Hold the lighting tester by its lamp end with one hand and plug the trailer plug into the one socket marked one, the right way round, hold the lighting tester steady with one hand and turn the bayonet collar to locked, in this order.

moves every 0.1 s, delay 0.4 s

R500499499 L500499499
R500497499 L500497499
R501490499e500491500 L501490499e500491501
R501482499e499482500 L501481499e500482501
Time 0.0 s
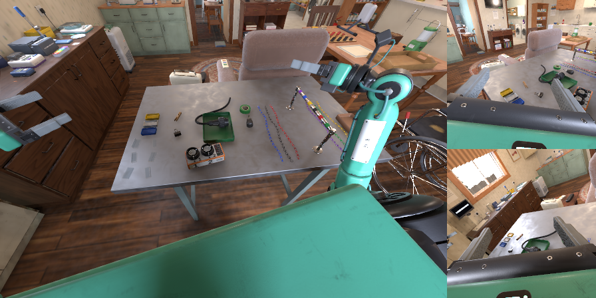C552 R554553375426508567564537567110e606633301 L384564339550508586584520449110e362624224

R501475498e500477501 L501475498e499477501
R500474498e502476503 L500474498e498477502
R500476499e501477502 L500476499e499478502
R500477500e500478501 L500478500e500479501
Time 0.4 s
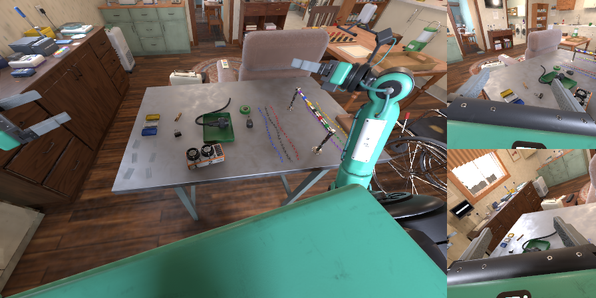C552 R554553375426508567565537567110e607634302 L385563339550508586584520449110e362624224

R501479499e499480500 L501479499e501479500
R501484498e497483496 L501483499e503482499
R500492498e497491495 Le503490499
R500497499 L500498499
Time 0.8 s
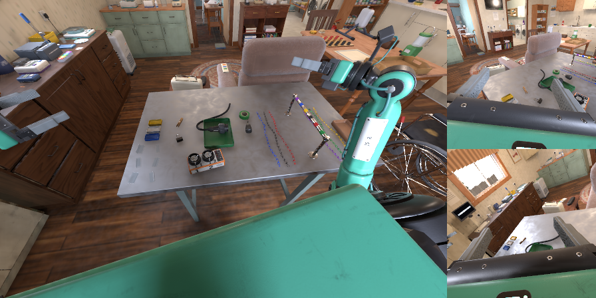C552 R554552375426508567565537567110e607633303 L384562339550508586584520449110e361624225

hold
hold
hold
R494509501500499495500
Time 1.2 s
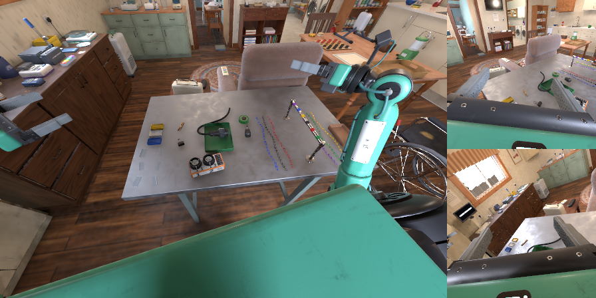C552 R554554375426508567565537567110e606633301 L385564339550508586584520449110e362624224

R487520504500497490495
R481530507501495485500
R476538509501493482494
R472544511501492479500e507494503
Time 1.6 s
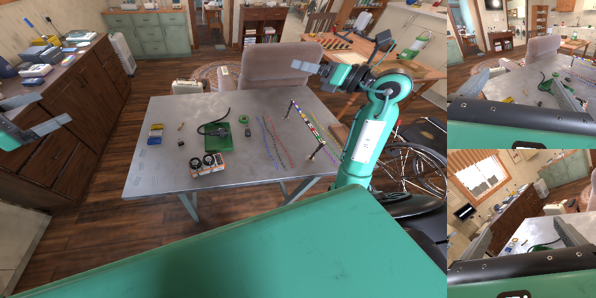C552 R554554375426508567565536567110e606633301 L384564339550508586584520449110e362624224

R469548511500491477496e506491507
R469549511500489477500e506489511
R470548511500488478496e503488515
R470549511500487479500e499489519
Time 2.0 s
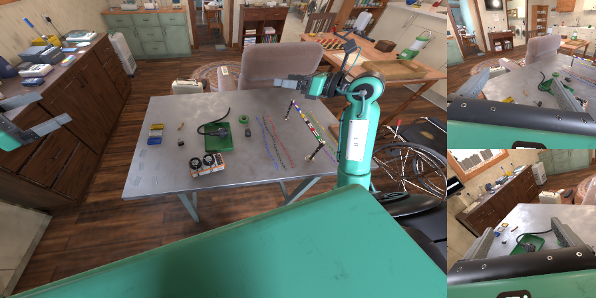C552 R545568379425525561566520573100e610632300 L384564339550508586584520449110e362624224

R470548511500485479496e494489522
R470548511500484479500e488491524
R470548511499484480496e483492526
R470548510499483481500e479494527
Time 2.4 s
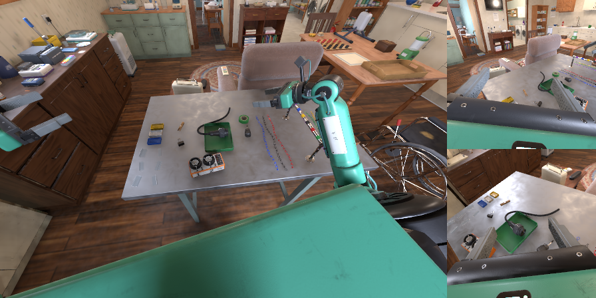C552 R531590384428550548555499583092e612628304 L384564339550508586584520449110e362624224

R471547510498483482496e475495527
R472544510498483484500e472495526
R474541509498483486500e471495524
R478536507498485488500e472496520
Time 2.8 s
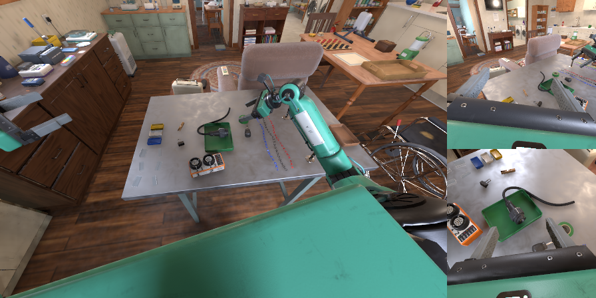C552 R518612389437571532531486594084e607624314 L385564339550508586584520449110e362624224

R482529506498488490500
R487521505498491493500
R492514503499493495500
R496507501
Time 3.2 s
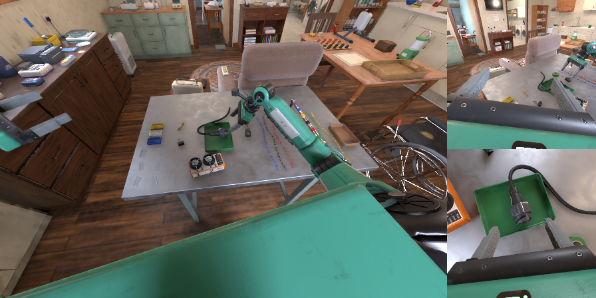C552 R506631393449585514502485599080e596622324 L385564338550508586584520449110e362623224

hold
R501499499500500500500
hold
R500500499500500500492
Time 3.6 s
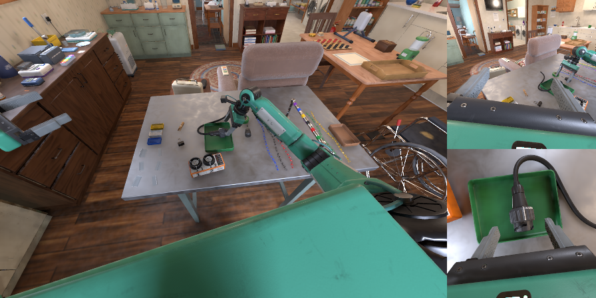C552 R500640395457590506488488598080e588620330 L385564338550508586584520449110e362624224

R498505500
R496511500
R493517500500500499500
R491521501
R491521501
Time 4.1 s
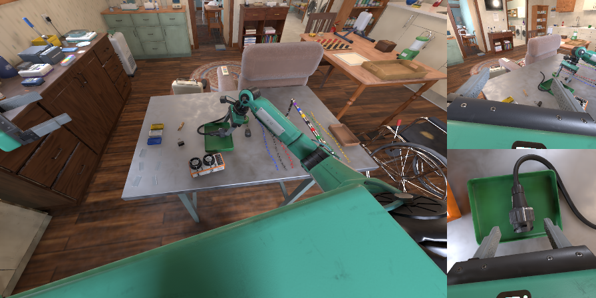C552 R500640395457590506488488598072e587620330 L385564338550508586584520449110e362624224

R493518501500501499500
R495513500
R496509500e492505498
R498505499
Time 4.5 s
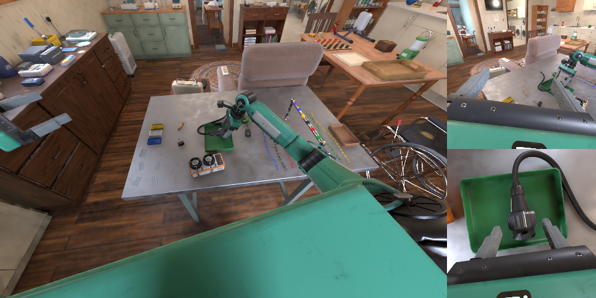C552 R497647396458590506487488598072e585622330 L385564338550508586584520449110e362624224

hold
hold
R501499500500500500460
R501499500500500500460
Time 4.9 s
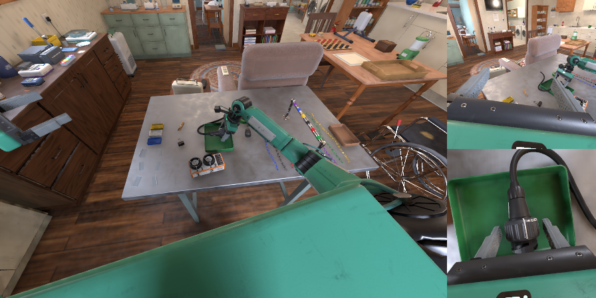C552 R494654396459591506488488599072e582624329 L385564338550508586584520449110e362624224

R501499499500500500460
R501499499500500500490
R501499499500500500490
R501499499500500500490
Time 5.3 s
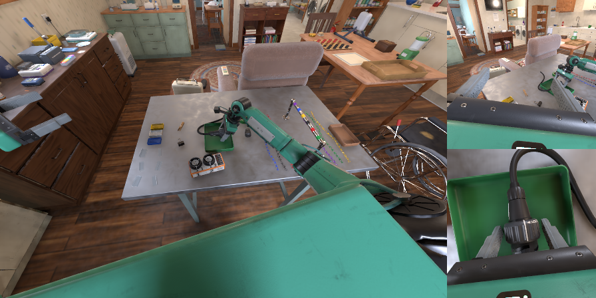C552 R494654396459591506488488599058e581624329 L385564338550508586584520449110e362624224

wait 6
R502498499
hold
hold
hold
R501488499 L513503498502501499500
R501477499 L526507497504501498494
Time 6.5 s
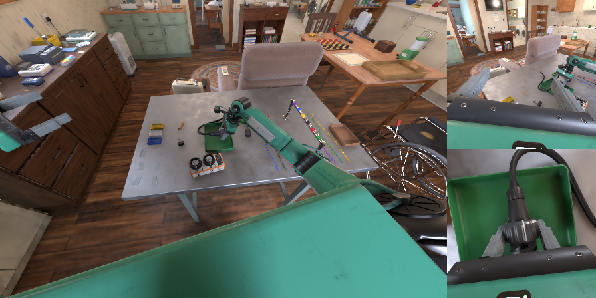C552 R494654396459591506488488599054e582624329 L385564338550508586584520449110e362624224

R501465498501499501500 L539512497506502497500
R500456496501498503500 L550515496507503496495
R500449492501494506500e502491507 L557518495508503496500
R500447488502491509500 L561520495509503495495
R499447486504489512500 L562520495510503495500
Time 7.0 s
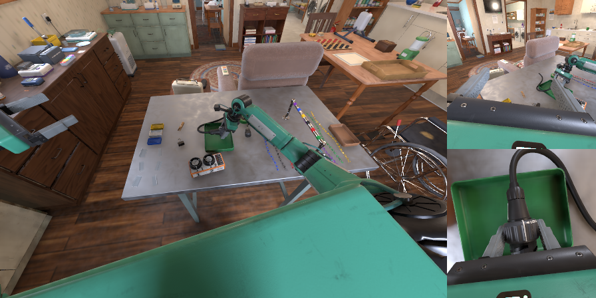C552 R495650396459591506488488599054e582623330 L390566338551505586584520449104e365627223

R499447484505488513500 L562520495510504495495
R499447480506487515500e507498499 L562520495509504495500
R499449476507485518500e507503495 L561520495509503495495
R500456471509484520500e509510488 L561520494509503495500
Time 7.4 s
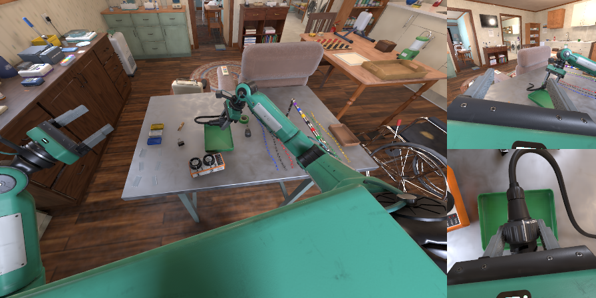C552 R494630393452587504481485597054e584619333 L413574337554491584583521448094e381640222

R500464467511484522500e509516481 L561521494509504495495
R500473465512485523500e508523475 L561521495509504495500
R500479464513486523500e506527471 L560520495509503495486e554509491
R500483465513488522500e502528468 L558517498508503496500e555506495
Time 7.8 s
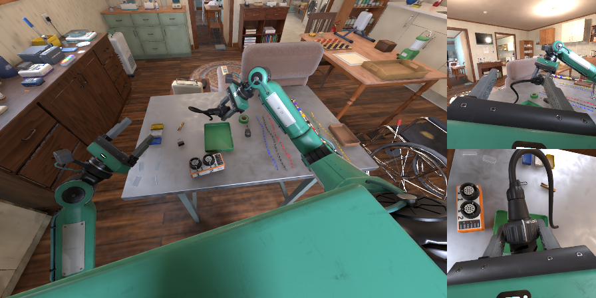C552 R494607385433574500468471590054e588617332 L440582335557475579582522448084e403652218

R501484467513490521500e498527468 L553511503507503497492
R501486471512492519500 L542500511504502498500
R500488476510494516500 L529490518502501499500
R499491482507496512500 L518487518
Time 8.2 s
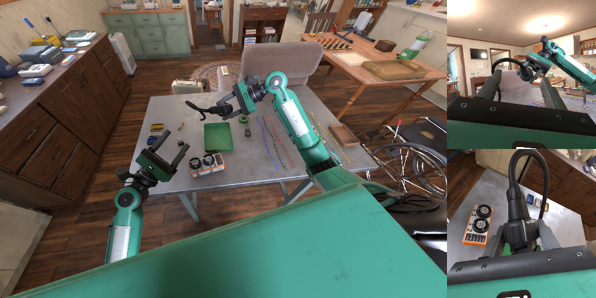C552 R494595371413549494463444574054e592626322 L466591334558460571581523447065e426657213

R499494487505497508500 L512489514
R500496492503498504500 L505493507
L501498501
hold
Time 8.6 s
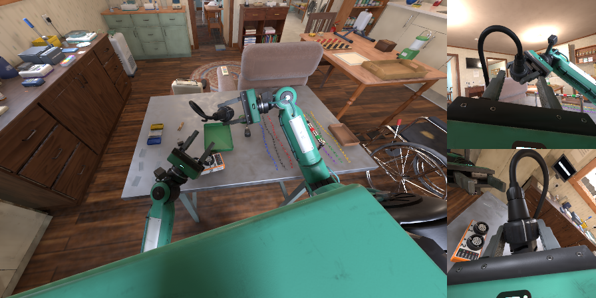C552 R494589359404524489474423559054e590636310 L485592339558453566581524446057e442658219

hold
L499499498
hold
R498499498 L499498498
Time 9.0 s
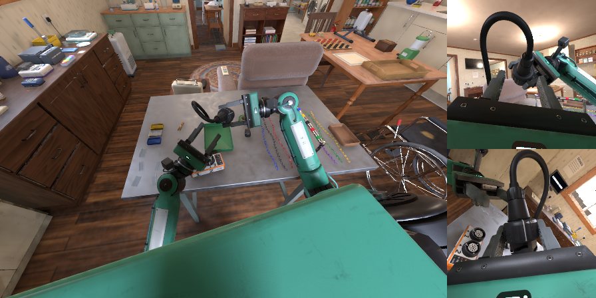C552 R495588355402517487479419554054e590639306 L489589343558453566581524446057e443657225

R497499497 L498498497
hold
hold
R499498499
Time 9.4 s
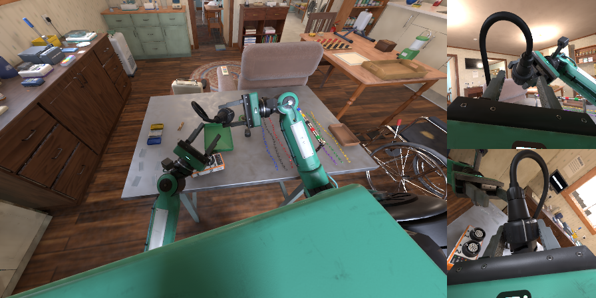C552 R495588356402517487478419554054e590639306 L489589342558453566581524446057e443657224

hold
hold
L504494500500500501494
L509489502500501501500
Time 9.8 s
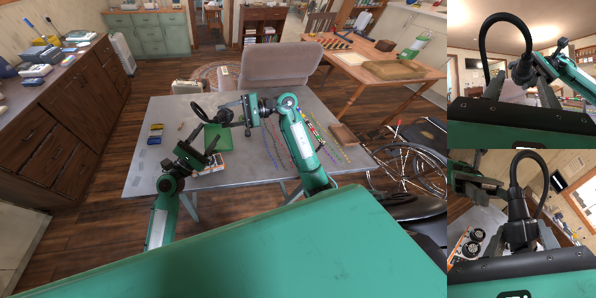C552 R494588355402518487478419554054e589639306 L488589342558453566581524446057e442658224

L513486508501501501500
L516485513500501501500
L516486514
L513488512
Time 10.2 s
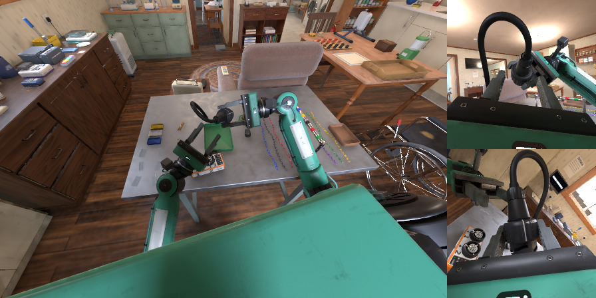C552 R494588355402518487478419554054e589639306 L489588342559454566581525446051e442657225

L509492508
L506494505
L503496502
hold
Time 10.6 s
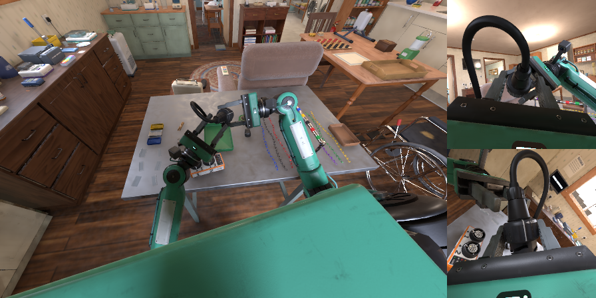C552 R494588355402518487478419554054e589639306 L496582347560454566579526445051e445657234

hold
L499499499501500500460
L499499499501500500460e502500501
L499499499500500500460e503499500
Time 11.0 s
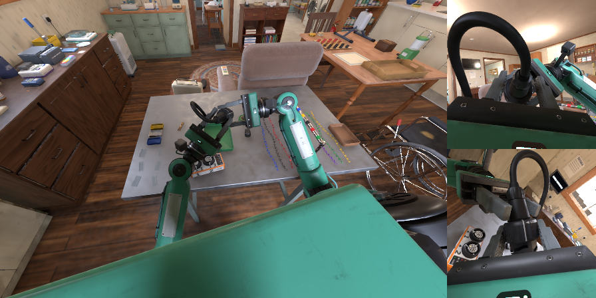C552 R494588355402518487478419554054e589639306 L499580351560454566579526445051e449656238

L500499498500500500490
L500499497500500500490
L499500498500501500490
hold
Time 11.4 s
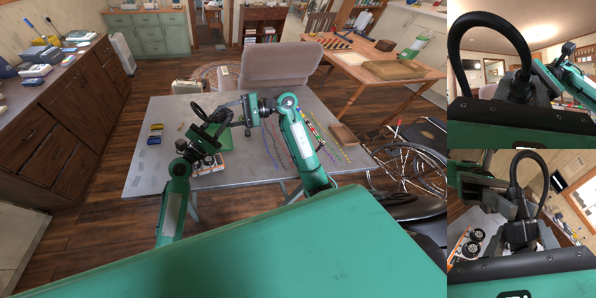C552 R494588355402518487478419554054e589639306 L499580351560454565580526445032e449656239

L500499498
hold
hold
hold
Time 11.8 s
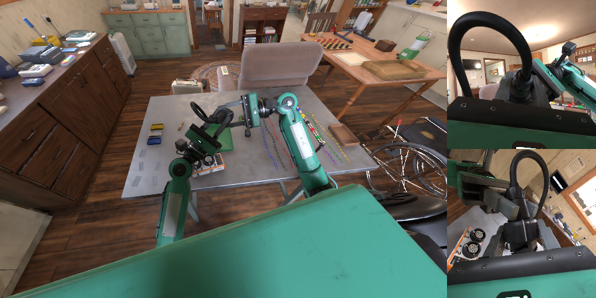C552 R494588355402518487478419554054e589639306 L499580351560454565580526445031e449656238

R499499499500500500516
hold
L499499498500500500500
hold
R504498499
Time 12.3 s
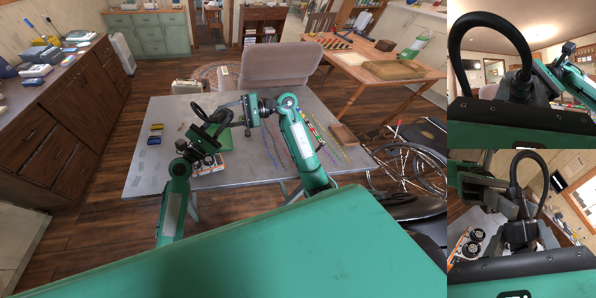C552 R494588355402518487478419554054e589639306 L499580351560454565579526445031e449656239

R513497500
R525496502
R536496503499500498500
R533506502495501493508 L497500498497500502500
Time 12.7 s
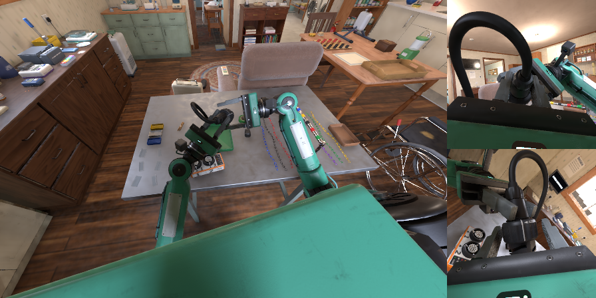C552 R494588355402517487478419554070e589639306 L499580351560454565579526445031e449656238

R520523500488502484500e524487501 L490503496492501504500
R507536499484503478514 L482508495486502508500
R499540498484505477500 L474512494479502511500e494500505
R496542497484507477509 L468515493474501513500e481499515
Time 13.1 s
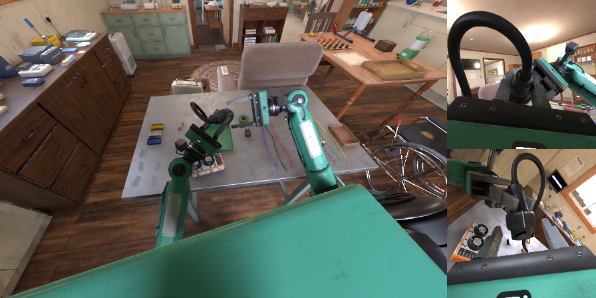C552 R504587357403518488478419555070e596637304 L499580351560454565579526445031e449656238

R494543496485508476500 L464518492471500515500e477497525
R490545496486509476508 L462519492469499516500e475494533
R485546495487510477500 L462520491469497516500e474490539
R481546494489510478500 L464527490471496515500e489492530
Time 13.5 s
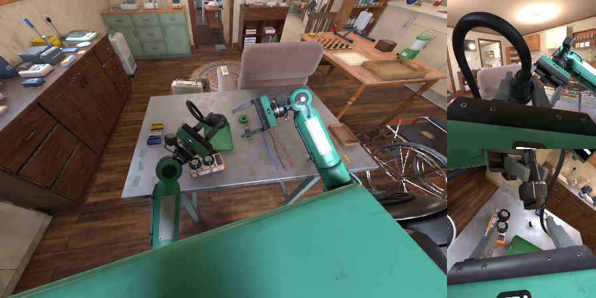C552 R509600357410542486461441571085e605631306 L492584349566476571575522438031e449656238

R479543493491510481500 L470538490475497513500e494496513
R481537493493509484500 L479543492482498509500e491501495
R483531494495508486500 L487542495489499506500e491505484
R486524495496507489500 L493535496494499504500e494506482
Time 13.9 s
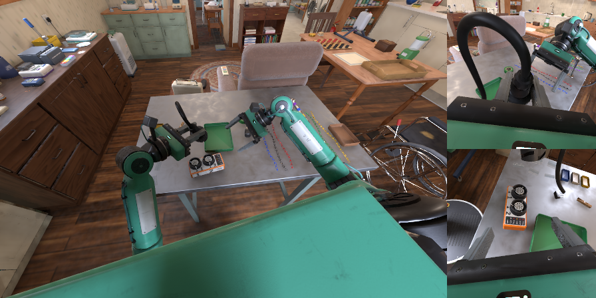C552 R505620355428568484456474586102e606627310 L476593346564524573573509432031e438654250

R489517496498505492500 L496525497496499502500
R494510497499503495500 L497515498498500501500
R497503499
L500500499
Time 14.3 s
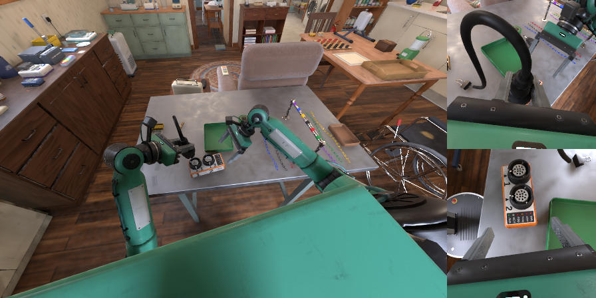C552 R497637353446582484464494593102e598630314 L466611343556553564575500434031e435654249

R500499499
hold
hold
hold
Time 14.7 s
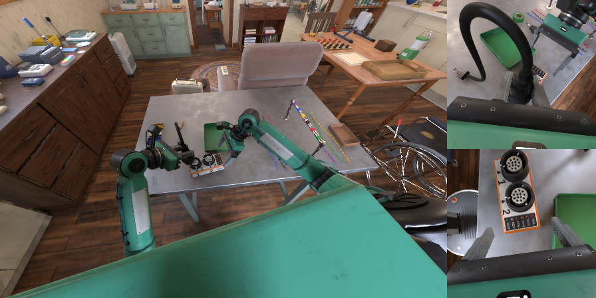C552 R494643352452586485469500595102e594631315 L465618343554556562575499434031e434655245

L500498499
R501499499
hold
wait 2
L500491499500500501500
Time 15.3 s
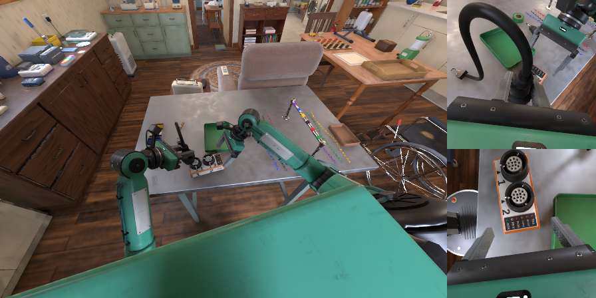C552 R494643352452586485469499595102e594631315 L465618343555556562575499434031e435655245

L501484500499501501500
L504480502499504501500
L507480505500506500500
L508484507500506500500
L508490507500506500500
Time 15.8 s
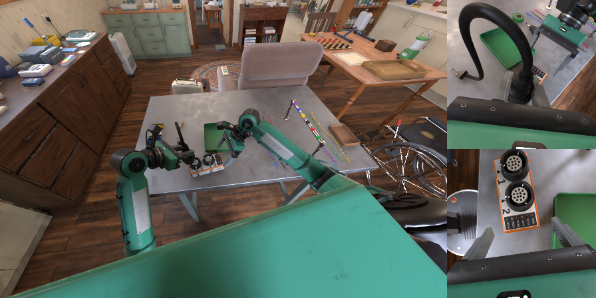C552 R495643352452586485469499595102e594631315 L465617343554557562575500434031e435655246

L505495504500504500500
hold
L500498498
hold
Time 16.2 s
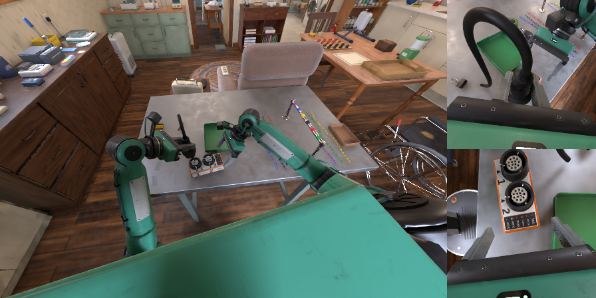C552 R495643352452586485469499595102e594631315 L468609345558558557571499429031e434651257

hold
L499499499
hold
hold
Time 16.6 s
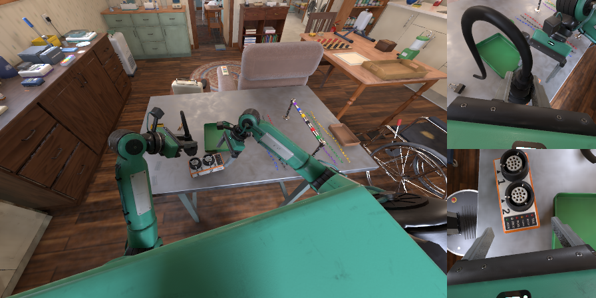C552 R495643352452586485469499595102e594631315 L469608346560558555568499427031e434650260

hold
hold
hold
hold
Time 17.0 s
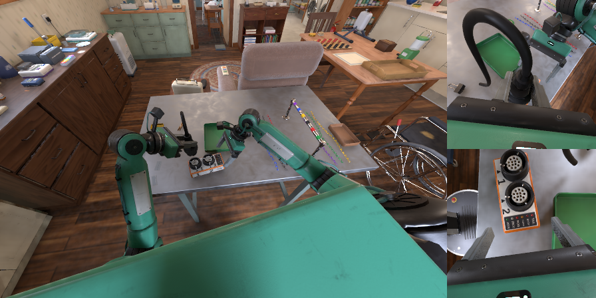C552 R495643352452586485469499595102e594631315 L469608346560558555568499427031e434650260

hold
hold
hold
hold
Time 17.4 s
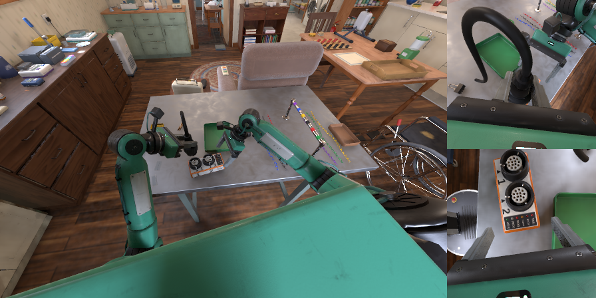C552 R495643352452586485469499595102e594631315 L469608346560558555568499427031e434650260

hold
hold
hold
hold
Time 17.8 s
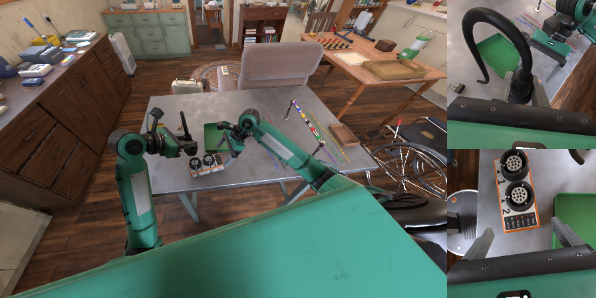C552 R495643352452586485469499595102e594631315 L469608346560558555568499427031e434650260

hold
hold
hold
hold
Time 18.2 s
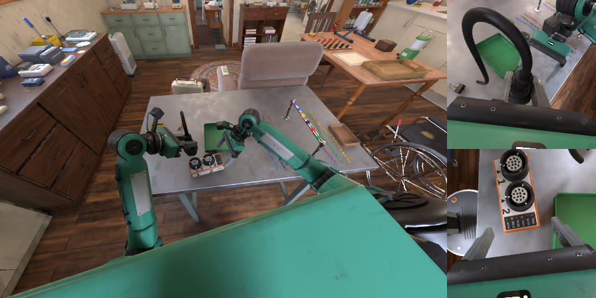C552 R495643352452586485469499595102e594631315 L469608346560558555568499427031e434650260

hold
R497504498500500500494 L501505500501503500500
R494510497 L502512501501506500500
R492516496 L501519501
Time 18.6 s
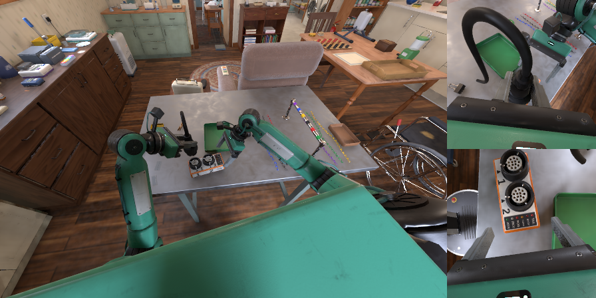C552 R495643352452586485469499595102e594631315 L469608346560558555568499427031e434650260

R490519495499499500500 L499523501
R490519494 L498524500501497500500
R492516495 L497523500500493500500
R495512496 L497518500500491500500
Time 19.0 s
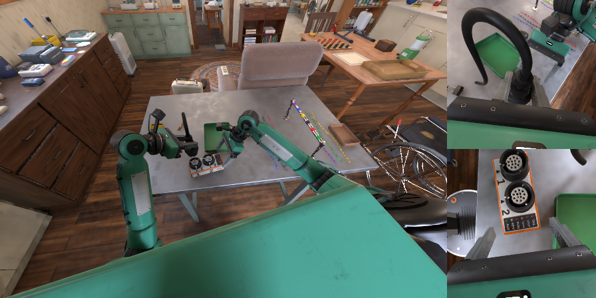C552 R494645352452586485469499595096e594631315 L470611347562558553565500424031e433651258

R496508497500500500460 L497512499500491500500
R497504498500500500460 L497508499501492500500
R499501499500500500460e496503498 L498506499501494500500e502502490
R500499499500500500460
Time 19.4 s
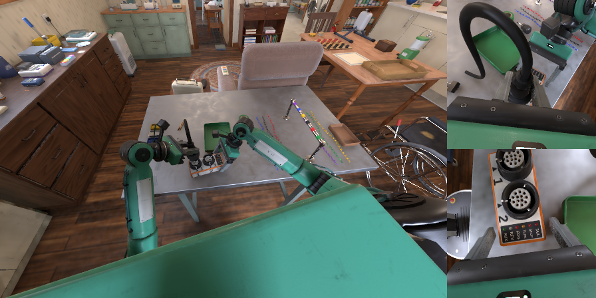C552 R490653350452586483468501595096e592634312 L469622348560558555568500426031e435654250

R500499499500500500490
R500499499500500500490
R500499499500500500490
hold
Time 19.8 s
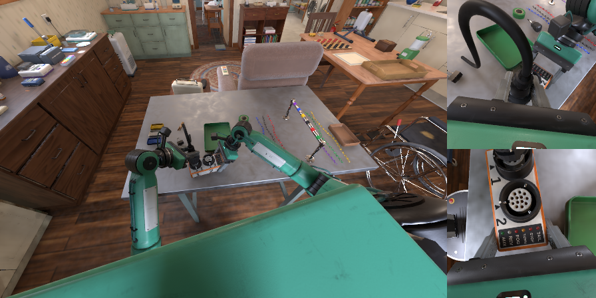C552 R489655350452586483468501595075e591635312 L468626348554557562576500434031e437655243

hold
L499500498
L500502498499500499500
L500503498
L500504498
L500504498
L500504499
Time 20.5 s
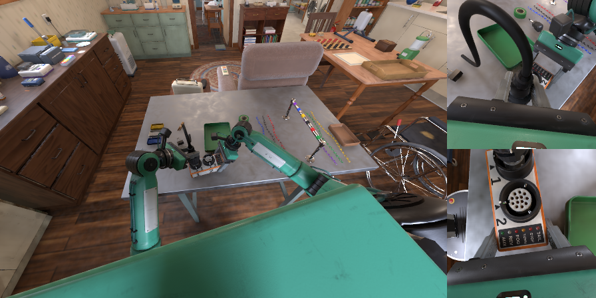C552 R489655350452586483468501595075e590635311 L468627348553557562576500435031e437655243

L499505499
L499507499
L499499499500500500500
hold
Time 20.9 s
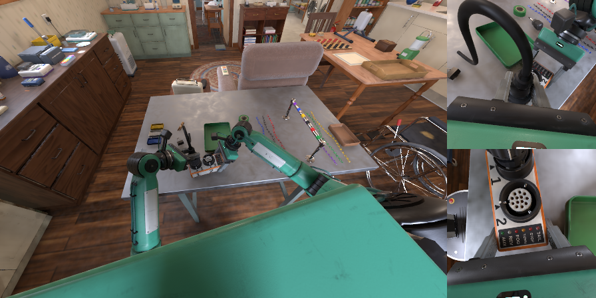C552 R489655350452586483468501595075e591635311 L469628347554557562576499435031e438656241

hold
hold
hold
hold
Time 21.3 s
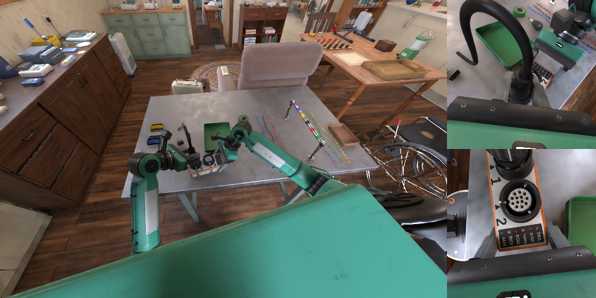C552 R489655350452586483468501595075e590635311 L469628348554557562576499435031e438656241

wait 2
L500498498502499500500
L500499498503498499500
L500500499
L500502499
L500505499
L500507499
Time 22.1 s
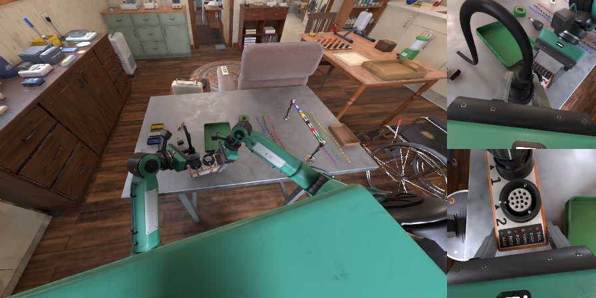C552 R489655350452586483468501595075e591635311 L469628347554556563576500435031e438656240

L499499499500500500500
hold
hold
L500499499
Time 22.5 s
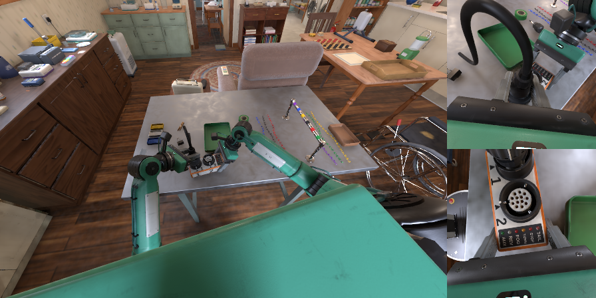C552 R489655350452586483468501595075e590635311 L469629348553554565577500436031e439656239

hold
hold
L500496499501500499500
L500494499
L500496499502500498500
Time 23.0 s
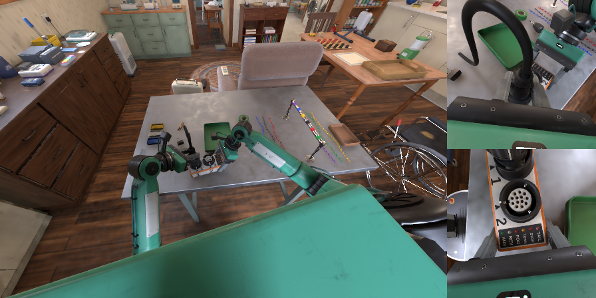C552 R489655350451586483468501595075e590635311 L469628347553554565577500436031e439656239

L500498499502500498500
hold
hold
hold
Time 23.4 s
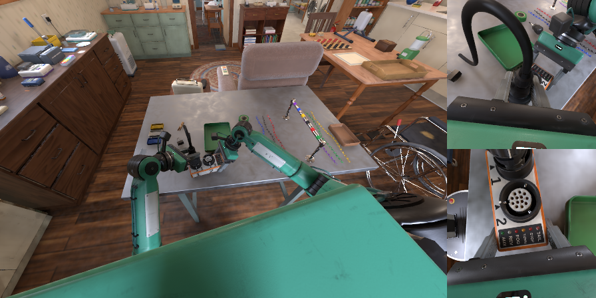C552 R489655350451586483468501595075e591635311 L469627348554553565577500436031e439656239

L500499500
L501500500
L501501500
L500503499
L499504499501500499500
L499505498501500499500
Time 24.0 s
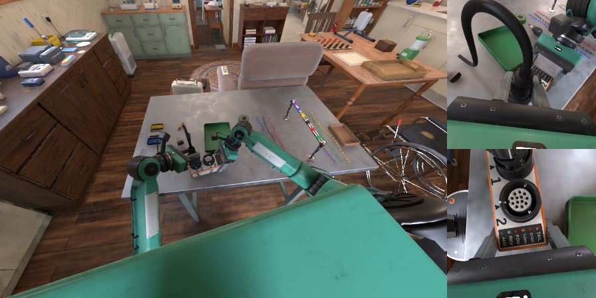C552 R489655350451586483468501595075e591635311 L469627348555552566577500436031e440656238

L499507498501500499500
L500499500
hold
hold
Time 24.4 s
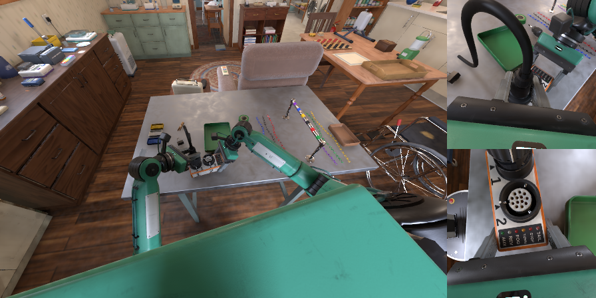C552 R489655350451586483468501595075e590635311 L469628348555550566577500436031e440656237

L500500499
hold
hold
hold
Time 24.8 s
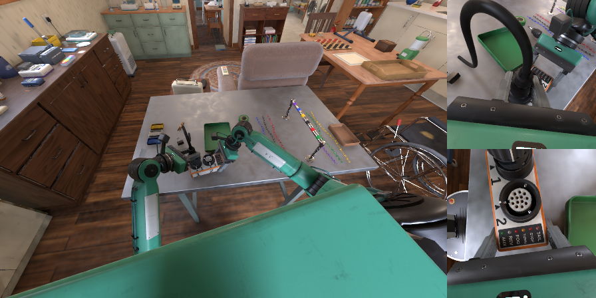C552 R489655350451586483468501595075e591635311 L469628348556549567577500436031e440656237

L499499498
hold
L498500497
hold
L499501498
hold
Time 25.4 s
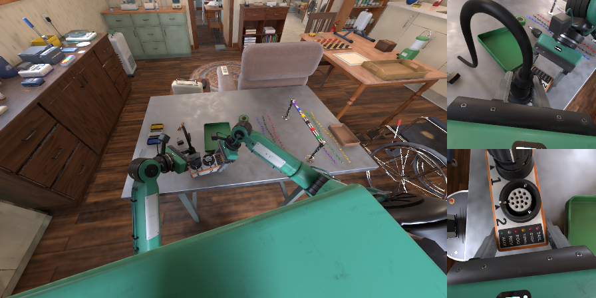C552 R489655350451586483468501595075e590635311 L469628348556549567577500436031e440657237

L500500499
L500499499500500500500
hold
hold
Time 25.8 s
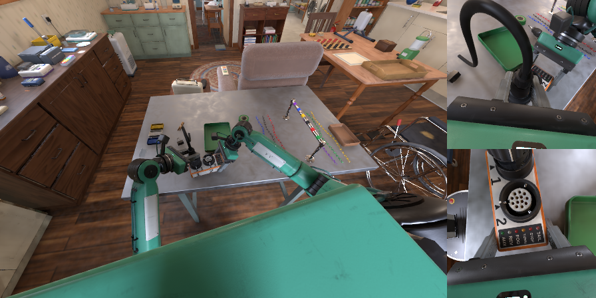C552 R489655350451586483468501595075e591635311 L469629347556550567577500436031e440657236

L500500500500500501500
L501501500499500502500
L501502500498500502500
L500502499
L500503499
L500503499
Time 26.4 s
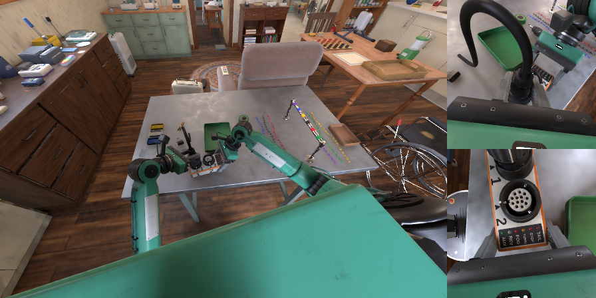C552 R489655350451586483468501595075e591635311 L469629348555550566577500436031e440657236

L500503499
hold
hold
L500501499500500500529
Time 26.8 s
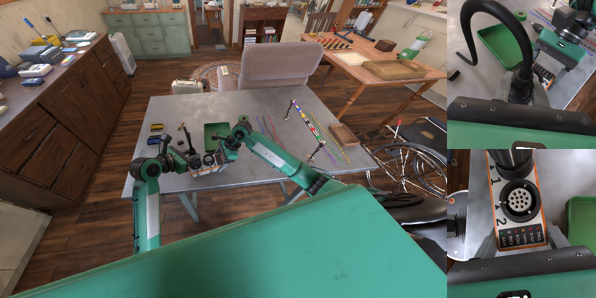C552 R489655350451586483468501595075e591635311 L469630348554553565577500436031e440656237

L500501499499499501540
L498509497495497504536
L496518495491495506500
L498521497491496506500
L501518500494497504500
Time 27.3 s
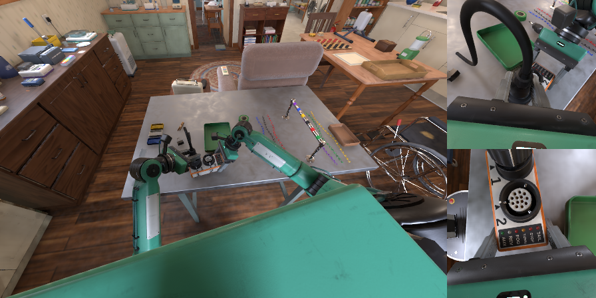C552 R489655350451586483468501595075e590635311 L469631348555552565577501436039e439657237

L501510501497498502500
hold
L499500499
L499500498500500500460
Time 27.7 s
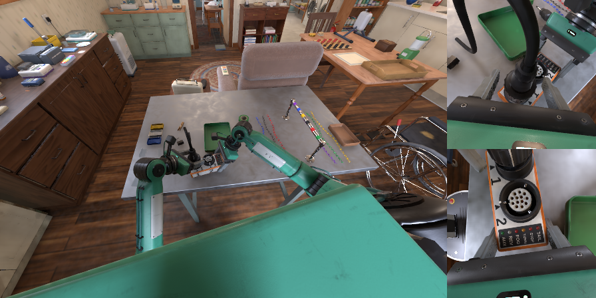C552 R489655350451586483468501595075e591635311 L468637347547563562580500440075e441656237

L499499498500500500460
L500499499500500500460
L500499499500501500490
L500499499500501500490
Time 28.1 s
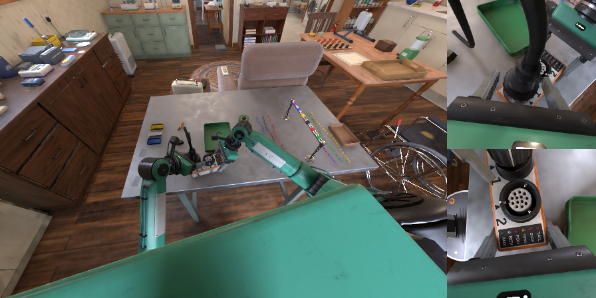C552 R489655350451586483468501595075e590635311 L469640347545565561581500441075e441656237

L500499499500500500490
hold
hold
hold
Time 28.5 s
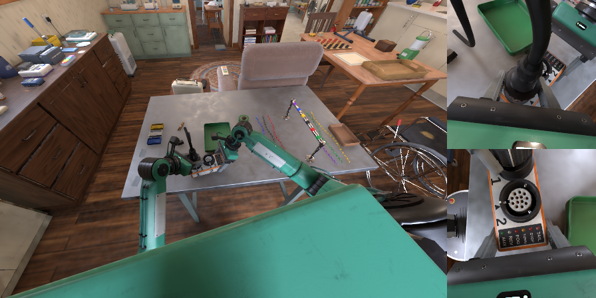C552 R489655350451586483468501595075e591635311 L469640347545565561581500441054e441656237

hold
L500500499
L500501499500501500500
L501501499500506500500e489500504
L501501498500511500500
L501502498500518500500
L502502498500524500500
L501502497500526500500
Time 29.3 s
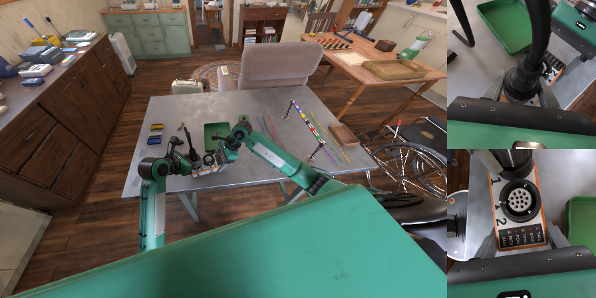C552 R489655350451586483468501595075e591635311 L469640347546565560580500440054e441656237

L501502497501526500500
L501502497501527501500
L501502497501527502500
L501502497501525501500
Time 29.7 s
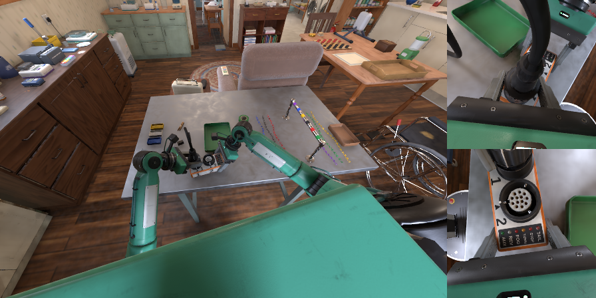C552 R489655350451586483468501595075e591635311 L469640347561565545559499420054e432655243

L500502497501522501500
L500502498501519501500e480488520
L500501498502515501500e475487517
L500501498501510500500
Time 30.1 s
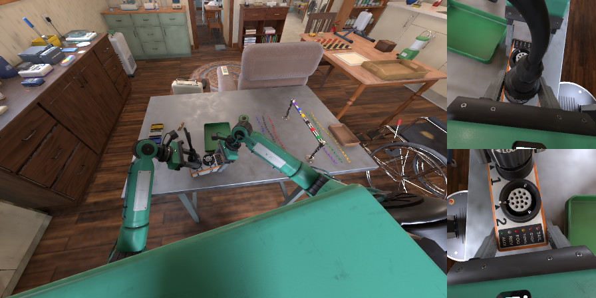C552 R489655350451586484469501595075e591635311 L470641346574565519525499403054e422651253

hold
hold
L500499499500500500500
hold
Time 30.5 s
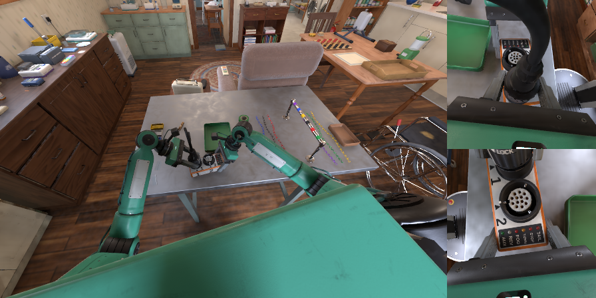C552 R489655350451586484470501595075e591635311 L470641345576565501502499400054e414647261

hold
hold
L500499499500500500514
hold
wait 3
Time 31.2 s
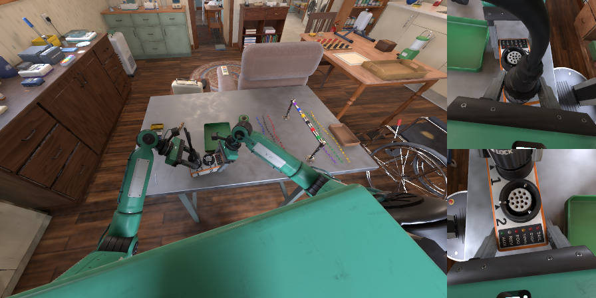C552 R489655350451586484469501595075e591635311 L470641345576565500501499400054e413646262

L500500500501493500500
L500501501502482500500
L499500501501473500500
L498499501500469500500
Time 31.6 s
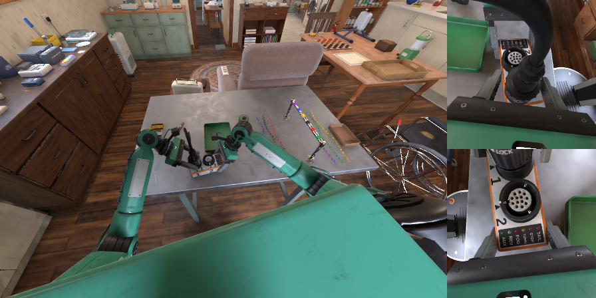C552 R489655350452586483468501595075e591635311 L470641345576565500501499400068e413646262

L499500502500468500500
L499500502501468499500
L498499502501468499500
L498499501500468500500e545509472
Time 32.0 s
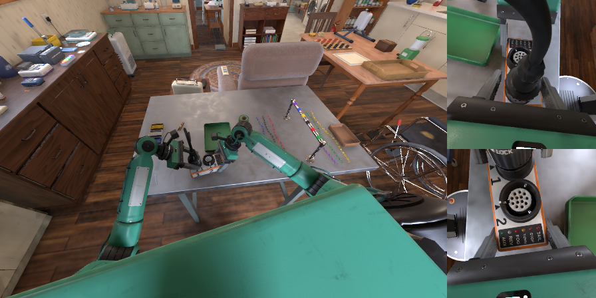C552 R489655350452586483468501595075e591635311 L470642345574565518524500403068e416650254

L498499501500472500500e555505477
L498500500500478500460
L499500500500487500460
L499500500500496500460
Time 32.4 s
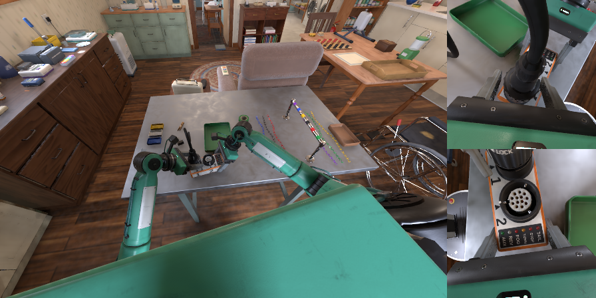C552 R489655350452586483468501595075e591635311 L469642347557564551567500425068e427655241

L499500499
hold
hold
L501499499500500500490
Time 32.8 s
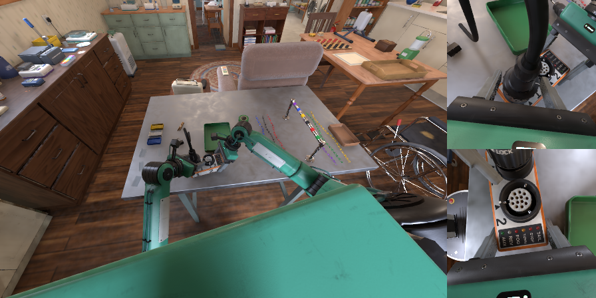C552 R489656350452586483468501595075e590635311 L468642348538564566587499451068e444657233

L501499499500500500490
L501499499500500500490
hold
hold
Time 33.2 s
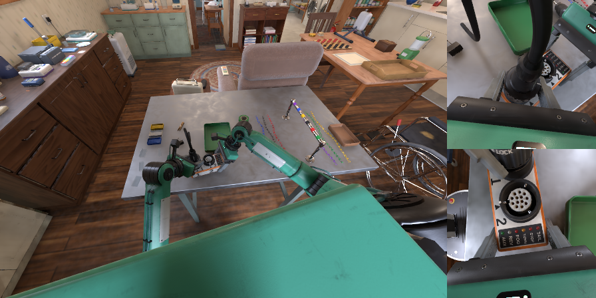C552 R489656350452586483468501595075e591635311 L468642348538565567587500451054e445657233

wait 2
L501499498501505500500
L501499498501511500500
L502500498500517500500
L502500498500522500500
L502500497501524500500
R499499500 L502500497501524500500
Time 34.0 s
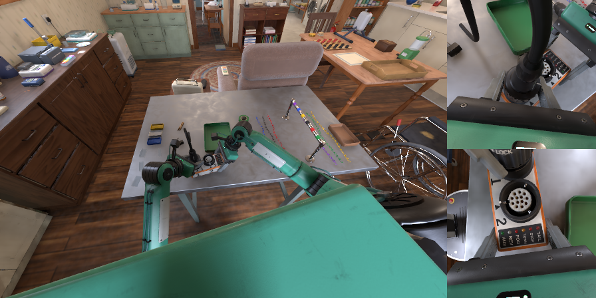C552 R489656350452586483468500595075e590635311 L468642347540564565586500448054e444657233

L501499497500524501500
L501499497500524501500
L501499496500522501500
L500499497501519500500
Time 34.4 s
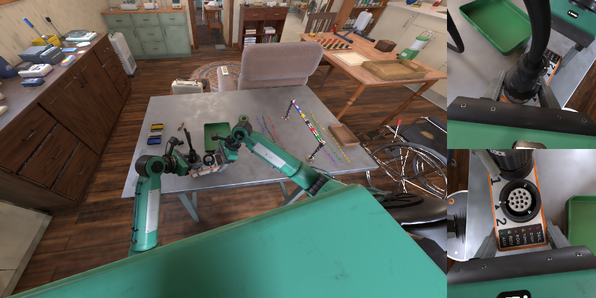C552 R489656350452586484469501595075e591635311 L469642347558564551566500425054e434656239

L500499497501515500500
L501499497500513501500
L501498496500510501500
L501499497500507500500
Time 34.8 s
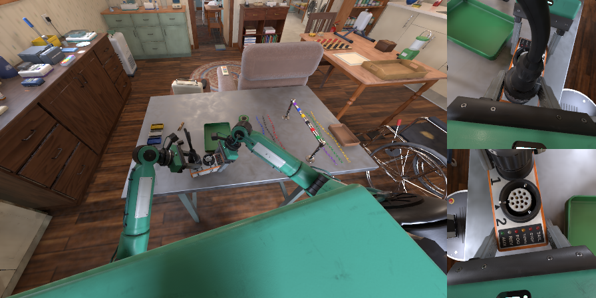C552 R489656350452586483468501595075e591635311 L470643346571564529538499407054e424653248

hold
hold
L501497497500501500500
L501496497500498500500
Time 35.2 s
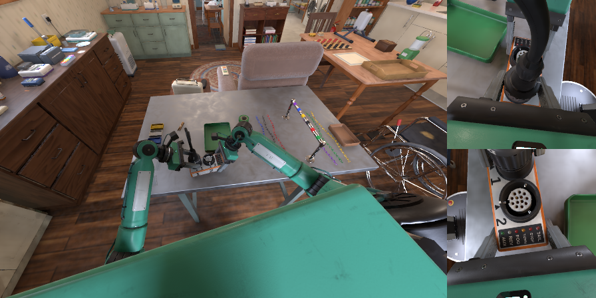C552 R489656350451586485471501596075e591636310 L470643346573565521528500404054e421651253

L501496498
hold
hold
hold
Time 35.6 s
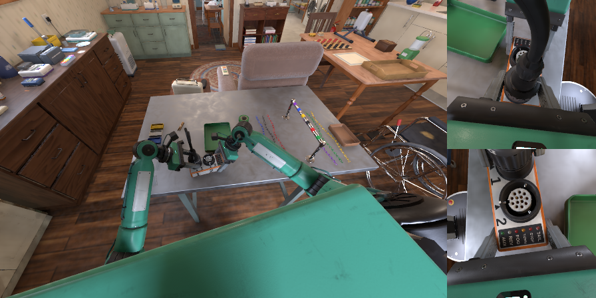C552 R489655350451586484470501595075e591636311 L470642346573565522529500404054e421651252

L500498498
L500499498501501499516
hold
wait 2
R500499499500500500516 L499499499
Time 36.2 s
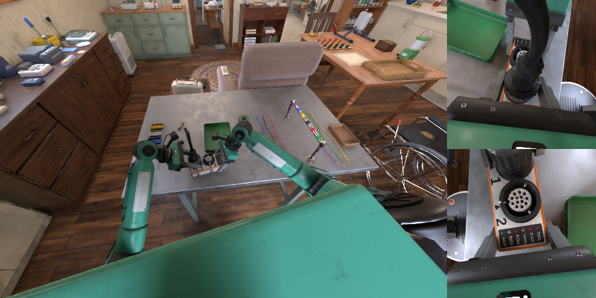C552 R489655350451586483469501595075e591635311 L470642346573565523530500405054e421651252

L494494497500497500500
R500498499500500500518 L488488494500494500506
R505490500 L482483490500491500500
R510481502500500500505 L477478488500489500504
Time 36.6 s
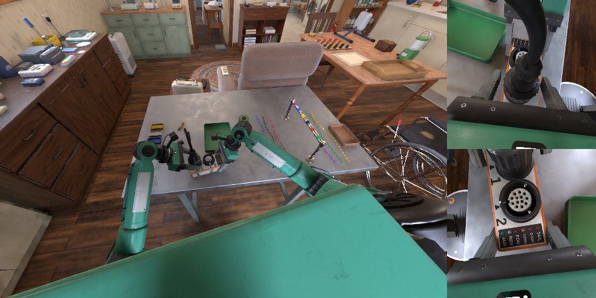C552 R489656350452586483468501595075e591635311 L470642345573564523529500404070e421652252

R516470505 L475475486500490500500
R520464506500500500503 L476476485500491500503
R520464506 L479479485499493500500
R517470504e507491508 L483482487500495500500
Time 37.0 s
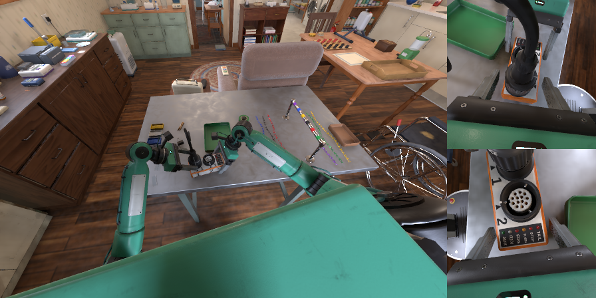C552 R490654350452586483468501595094e591635312 L465638343571564528537500407076e420652249

R512476503 L487486491500497500500
R508484502 L491490493500498500500
R504491501 L496494496
R501496500500500500503
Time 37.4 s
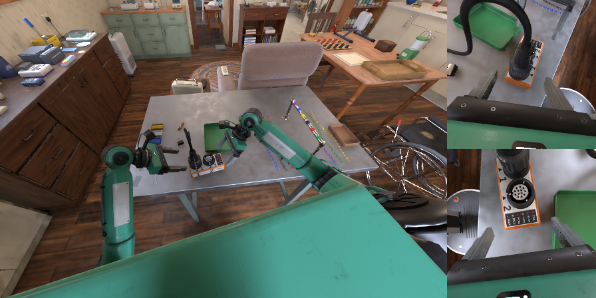C552 R498640353452586484469500595102e597629316 L455628338566565538550500413083e416652246

R500499499 L500499499
hold
hold
hold
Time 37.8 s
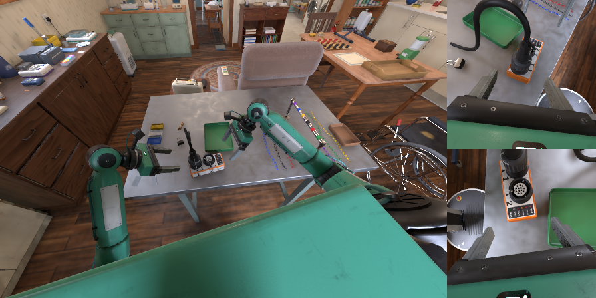C552 R502633354452586483468501595102e598626318 L451624335565565540553500415083e414652245

hold
hold
L500500499
hold
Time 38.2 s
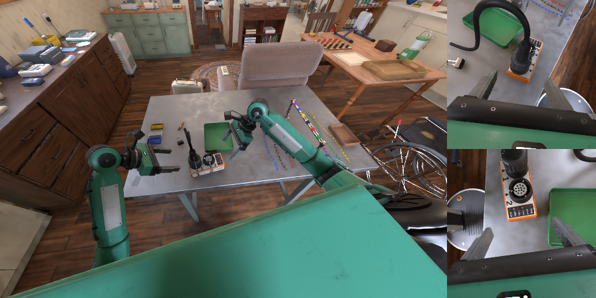C552 R502633354452586483469501595105e598626318 L451623335565565540553500415083e414652246

hold
hold
hold
hold
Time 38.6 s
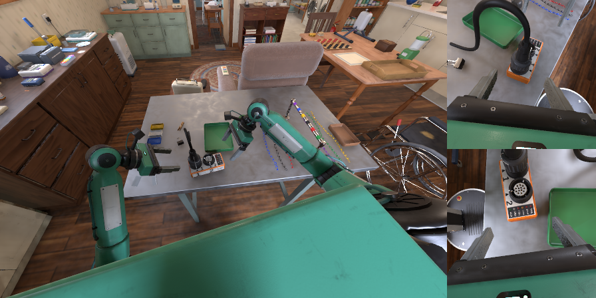C552 R502633354452586483469501595105e598626318 L451624335565565540553500415083e414652245

done
